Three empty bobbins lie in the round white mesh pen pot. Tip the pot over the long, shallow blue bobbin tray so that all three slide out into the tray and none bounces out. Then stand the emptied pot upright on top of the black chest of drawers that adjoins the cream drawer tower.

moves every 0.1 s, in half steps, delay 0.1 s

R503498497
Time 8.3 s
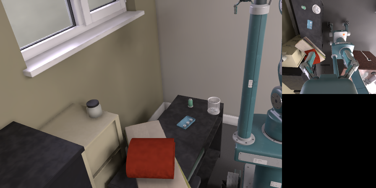C530 R615592564500600499593499463070

R501504499
R499514501503502500497
R494532506507504498500
R490554513513506495497
R489576520517510494500
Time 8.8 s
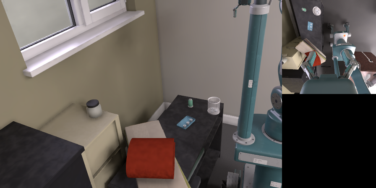C530 R613599566502600504592500461065

R488590521518512493497
R486596523518512493500
R486598523518512493497
R486600523517512491500
R486600523517512491497
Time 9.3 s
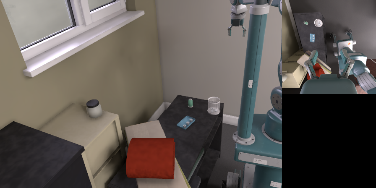C530 R609626573511598519587500451059

R485600522517510491500
R485600522518510490497
R486600523518510490500
R488602521515512490497
R488600521514512491500
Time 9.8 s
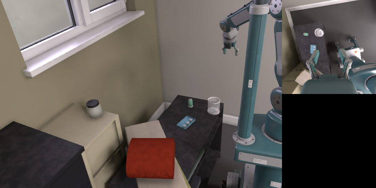C530 R605654580523592531581500442050

R486602520515510490497
R486602520515510490500
R486602520514510488497
R489600520514510488500
R489600520514510488497
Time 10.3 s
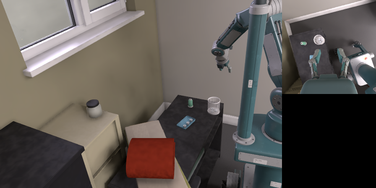C530 R602682586536584540575499434044

R489600520513510490500
R488602519513510490500
R489600520514510488500
R489600520512510487500
R489600520512510487500
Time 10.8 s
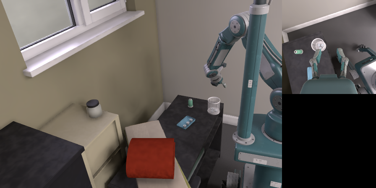C530 R598710592548575545569500428041

R489600520512510487500
R489592517511510488500
R492580514510508490500
R495560511507506493500
R497536506504504496500
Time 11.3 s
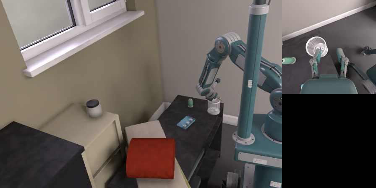C530 R595734597559566547563500422041

R499516501
R500504500501500499500
hold
hold
hold
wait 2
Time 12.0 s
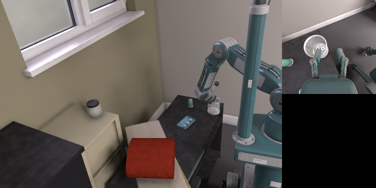C530 R595736598560564547562500422041

R501494496
hold
R501494499
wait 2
R503496511501500501500
R508500524
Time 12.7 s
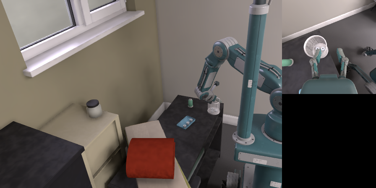C530 R595736598560564547562500422041

R519518529
R526536528
R526542522
R520538514
R514528508
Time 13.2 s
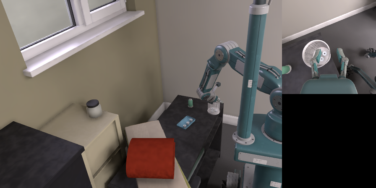C530 R600744605560564547562500421041

R507516504
R503504500
hold
R500496497
R500496497500498500460
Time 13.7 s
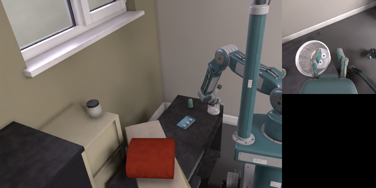C530 R602747606560564548562500422041

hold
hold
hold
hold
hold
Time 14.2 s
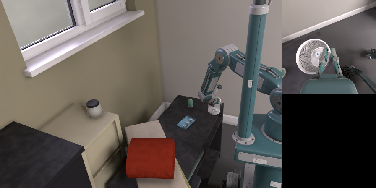C530 R602747606560564548563500422006

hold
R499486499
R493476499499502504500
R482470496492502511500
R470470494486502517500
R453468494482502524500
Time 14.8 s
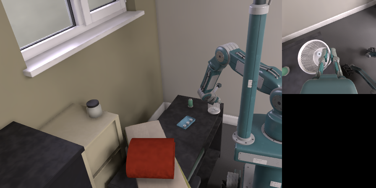C530 R599743606557569545562500422008

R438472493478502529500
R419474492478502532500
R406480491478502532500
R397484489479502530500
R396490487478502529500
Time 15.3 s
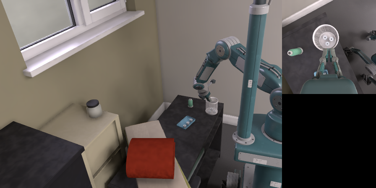C530 R579738604536589528560501420000

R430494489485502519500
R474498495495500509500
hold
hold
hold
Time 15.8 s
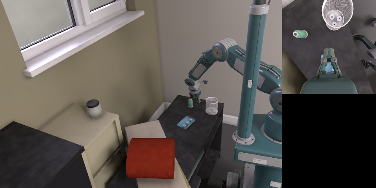C530 R566737602526595520560501420000

R507492498503500497500
R514486497504500493510
R525478497508500486500
R540472496514500480518
R552474498518500476500
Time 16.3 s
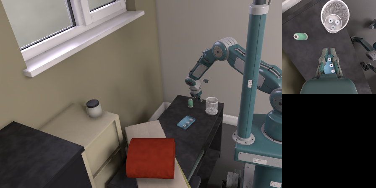C530 R569735602531592523560500420010

R558478497521500473512
R562490496522500471500
R559498496522500471513
R554508496521500473500
R545514496517500477504
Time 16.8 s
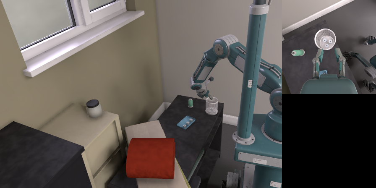C530 R586732602553574540560500420038

R534514496511500483500
R521506498507500490500
R510502498504500496500
R503498497
hold
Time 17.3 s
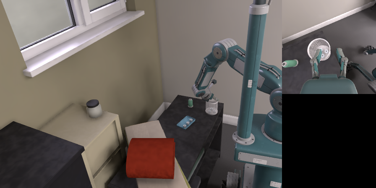C530 R592735602561564546560500420040

hold
R507506501
R514516508
R521530512500502500500
R524540515
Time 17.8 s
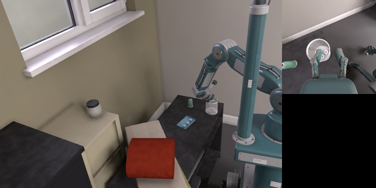C530 R594738603561564546560500420040

R523540514
R519534510
R510522504
R506512500
R503504500
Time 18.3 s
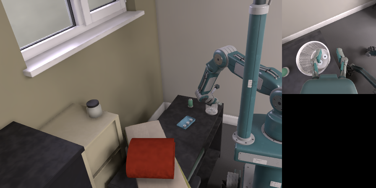C530 R598747606562564545559500420040

hold
hold
R500496497500500500461
hold
hold
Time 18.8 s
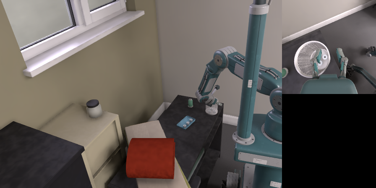C530 R598748606562564545559500420036

hold
R501496499
hold
R501494499
R499486499
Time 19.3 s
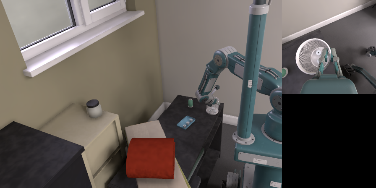C530 R598748606562565545559500420007

R494478497497500503500
R483470498493500510500
R470466496488500519500
R456468494484502526500
R443472493481502529500
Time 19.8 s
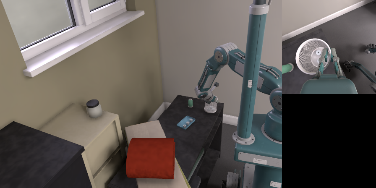C530 R594742606555573540559500420007

R426476490479502530500
R412478488479500530500
R402484486479500530500
R397488489478502532500
R395494488478502532500
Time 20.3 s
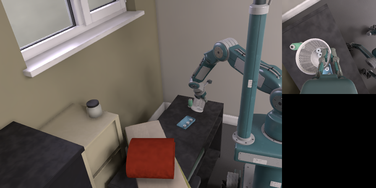C530 R571738603533592523558500419007

R396498487478500532500
R402502486478500532500
R406506488478502532500
R419510489478502532500
R433512489479502533500
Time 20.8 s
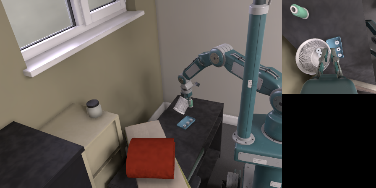C530 R547739600509599505558499418007

R456512491482502530500
R473510493485500524500
R487508496489500517500
R496504496493500510500
R500500497496500504500
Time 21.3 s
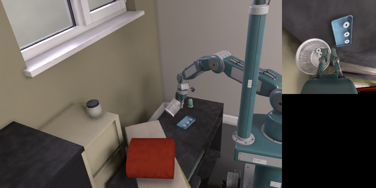C530 R536742598485598489557500418007

R501496499
hold
hold
hold
R503496497497502506500
R504496493495502511500
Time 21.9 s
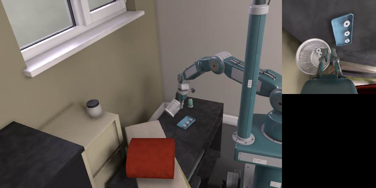C530 R536743598483598487557499418007

R505500480490500519500
R504506465485500524500
R503516445482500527500
R504524432481500529500
R504528426481500529500
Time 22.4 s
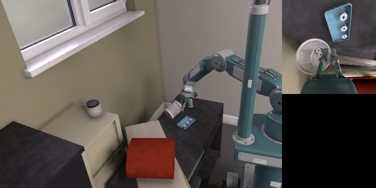C530 R536746589464590476557500418007

R504532426479500527500
R504532438479500527500
R506528453481500529500
R508516474484500526500
R508508491485500522500
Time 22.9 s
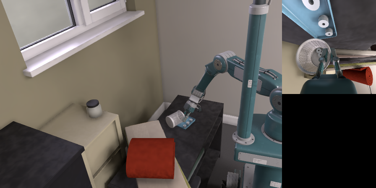C530 R537755574443572461557500418007

R507504501488500519500
R507500501490500516500
R504496501492500514500
R504496501492500511500
R504496501493500510500
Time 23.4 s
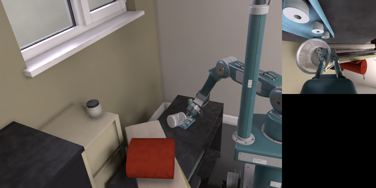C530 R539756574433559454557500418007

R504496498493500510500
R503496500493500510500
R504498498493500510500
R503498500493500510500
R503496500495500511500
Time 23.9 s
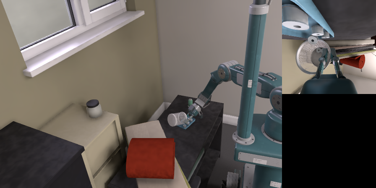C530 R540756575429549450557500418007

R501496499495500511500
R503496497493500510500
R503496497493500510500
R501496499493502510500
R501498499493500510500
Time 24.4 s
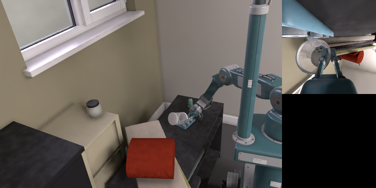C530 R540756575424539448557500418007

R503498497493500510500
R503496500495500511500
R503496500496500510500
R501498499495500509500
hold
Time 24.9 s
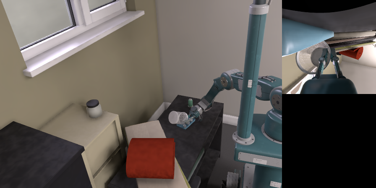C530 R540756575421529446557500418007

R501496499497500503500
hold
hold
hold
R501486499506500500500
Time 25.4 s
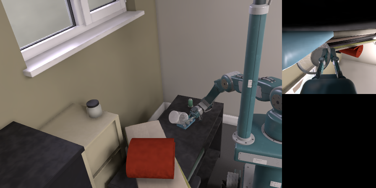C530 R540756575421527445557499418007

R501474501510500498500
R503454503517498494500
R504438504522496491500
R507420507529494489500
R510410507532492487500
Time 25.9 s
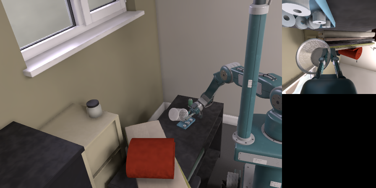C530 R541746576423538449558508419007

R511406508535492487500
R514410508535494487500
R516410510535494487500
R517410508534492488500
R517414508534492488500
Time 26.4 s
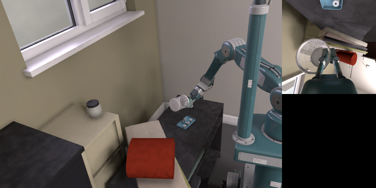C530 R544723579432562461565526428007

R519416510534492488500
R521416509535492487500
R523416508535492487500
R523418508534490488500
R524420507534490488500
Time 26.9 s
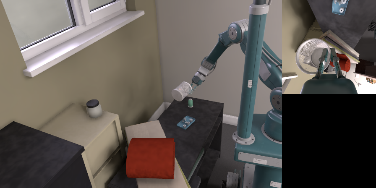C530 R550701581443580480574538444007

R527422507534490488500
R527422507535490487500
R527424507534490488500
R527426507534490488500
R530428506532490487500
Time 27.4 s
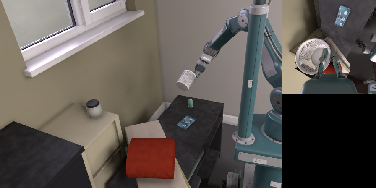C530 R557681584454589502583544465007

R528430505532490487500
R528432505534490485500
R530434504534488485500
R533434504532488487500
R533436504532488487500
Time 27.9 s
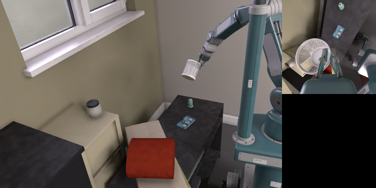C530 R565664586464590526591540487007

R531440502532488487500
R531440502532486487500
R534442502532486484500
R534444502532486484500
R533448501531486485500
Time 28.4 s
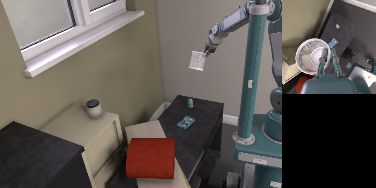C530 R574649587472583548596527509007

R534450499531486485500
R534450499531486485500
R532454498529486487500
R530460498527486487500
R527468498522488488500
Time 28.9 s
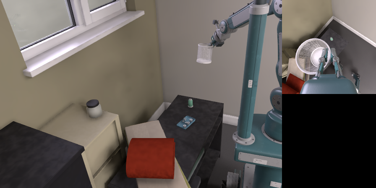C530 R582637587474570566596509528007

R520478500517492491500
R513484498510494496500
R507492498504498498500
hold
hold
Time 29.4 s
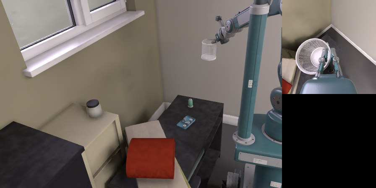C530 R586633588474564572594500534007

hold
B499499503
B496496511
B492492523
B488488535
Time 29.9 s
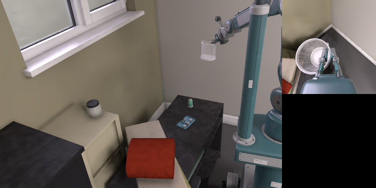C530 R583633585473564572593500536007

B485483546
B482480556
B479477565
B477475570
B476473575
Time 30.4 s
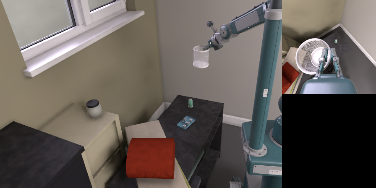C530 R565633562459564565584500554007

B476473577
B476473577
R501496499500498500500 B477473576
B478474572
B479476566
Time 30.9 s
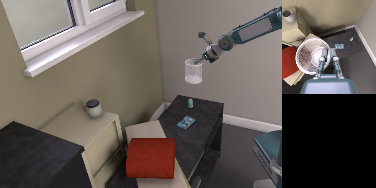C530 R549633523442564550566500576007

B481480559
B484484549
B488487538
B492491526
B496495514
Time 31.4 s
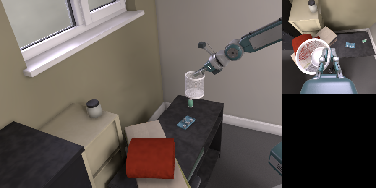C530 R545633496434564539550500587007

B500500507
B503507511
B506514523
B509521536
B512526546
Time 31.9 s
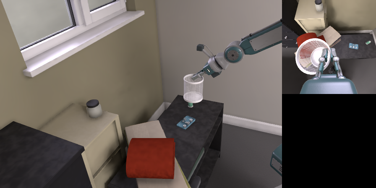C530 R538633489431564534544500590007

B515532557
B516536565
B517540571
B518542575
B519543578
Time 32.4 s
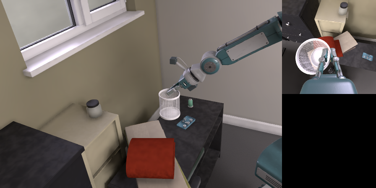C530 R505633459425564517522500597007

B518543577
B517542575
B517540572
B516536566
B514531557
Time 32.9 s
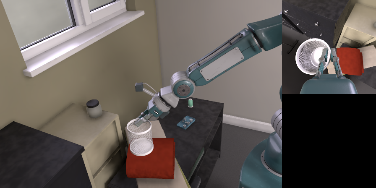C530 R476633414424564496495500600007

B512526547
B509520536
B506513525
B503506512
hold
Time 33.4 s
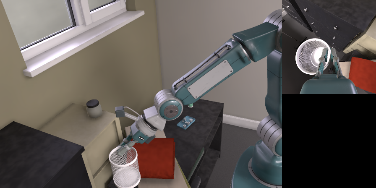C530 R468633388425564485481500598007

hold
hold
hold
hold
hold
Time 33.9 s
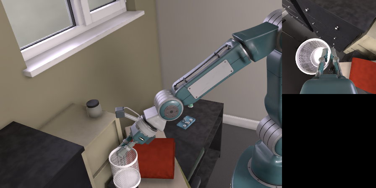C530 R468633389425564485481500598007

hold
hold
hold
R493496507
R482496513500502500500
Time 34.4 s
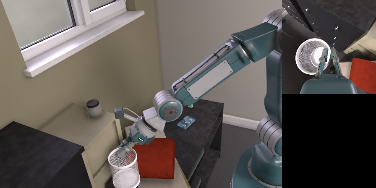C530 R467633389425564485480500598007

R462496525500504500500
R446496536500506500500
R429496545500508500500
R418496551501510501500
R413496553501510501500
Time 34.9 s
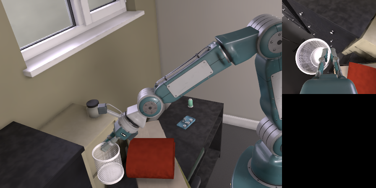C530 R450633399424565490486499599007

R415496554500510500500
R413496556499512501500
R412498554500512503500
R412498554501510501500
R412498554501510501500
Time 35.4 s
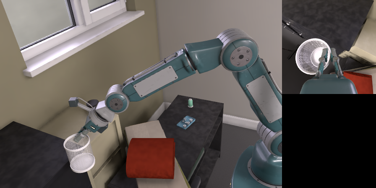C530 R426633413424565498496499600007

R413500553501512501500
R413502553501514501500
R413504553500514500500
R413506553500514500500
R422508550500514503500
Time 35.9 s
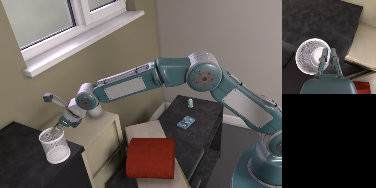C530 R401635427425565507508498600007

R430510544500514503500
R440516537501512501500
R453522529
R471520519
R487516510500502503500
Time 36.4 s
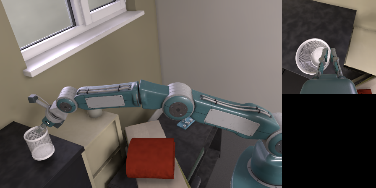C530 R386641436425565514516497599007

R499506504
R503500500
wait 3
R504494501
R504496501
R504500501
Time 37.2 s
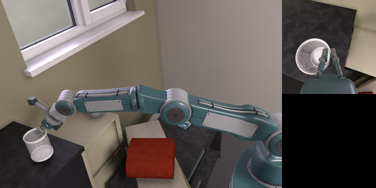C530 R385643436425564514517497599007

R504502501
R504502501
R506502500
R506504500
R503504500
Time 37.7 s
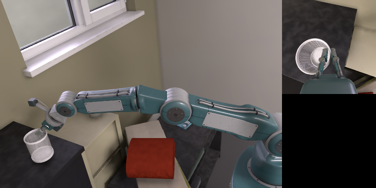C530 R386644436425564514517497599007

R503504500
R504504501
R504496501
hold
hold
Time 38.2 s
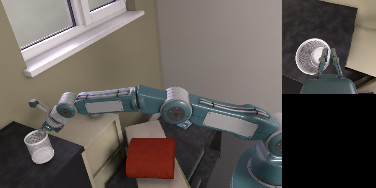C530 R386645436425564514517498599007

hold
hold
hold
R503496500500500500533
hold
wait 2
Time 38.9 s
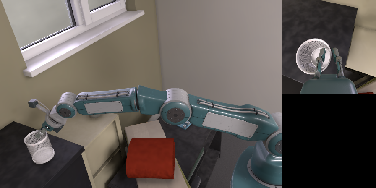C530 R385645436425564514516497599036

hold
hold
R506492500
R508482500
R516470498
R532454495
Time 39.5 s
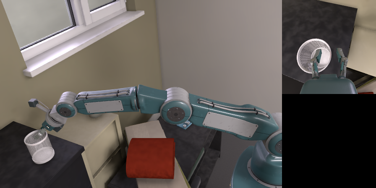C530 R386643436425564514517497599040

R551440493500500500530
R573436490
R586444488
R593450484
R589462485
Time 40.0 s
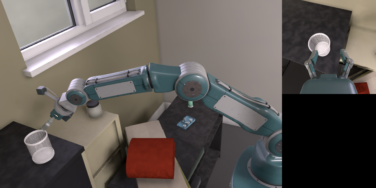C530 R403629433424564514516497599069

R568474490
R544486495
R521494498
hold
hold
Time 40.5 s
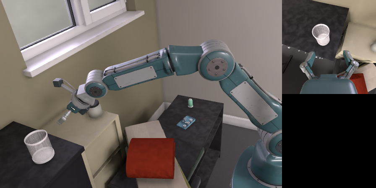C530 R415625431425564514517497599070

hold
hold
hold
hold
hold
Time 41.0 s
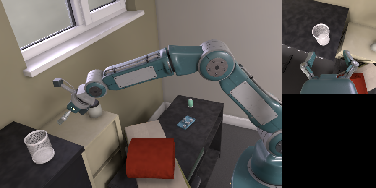C530 R415625431425564514517497599070

hold
hold
hold
hold
hold
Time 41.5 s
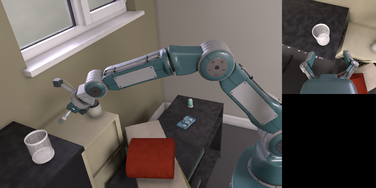C530 R415625431425564514517497599070

done
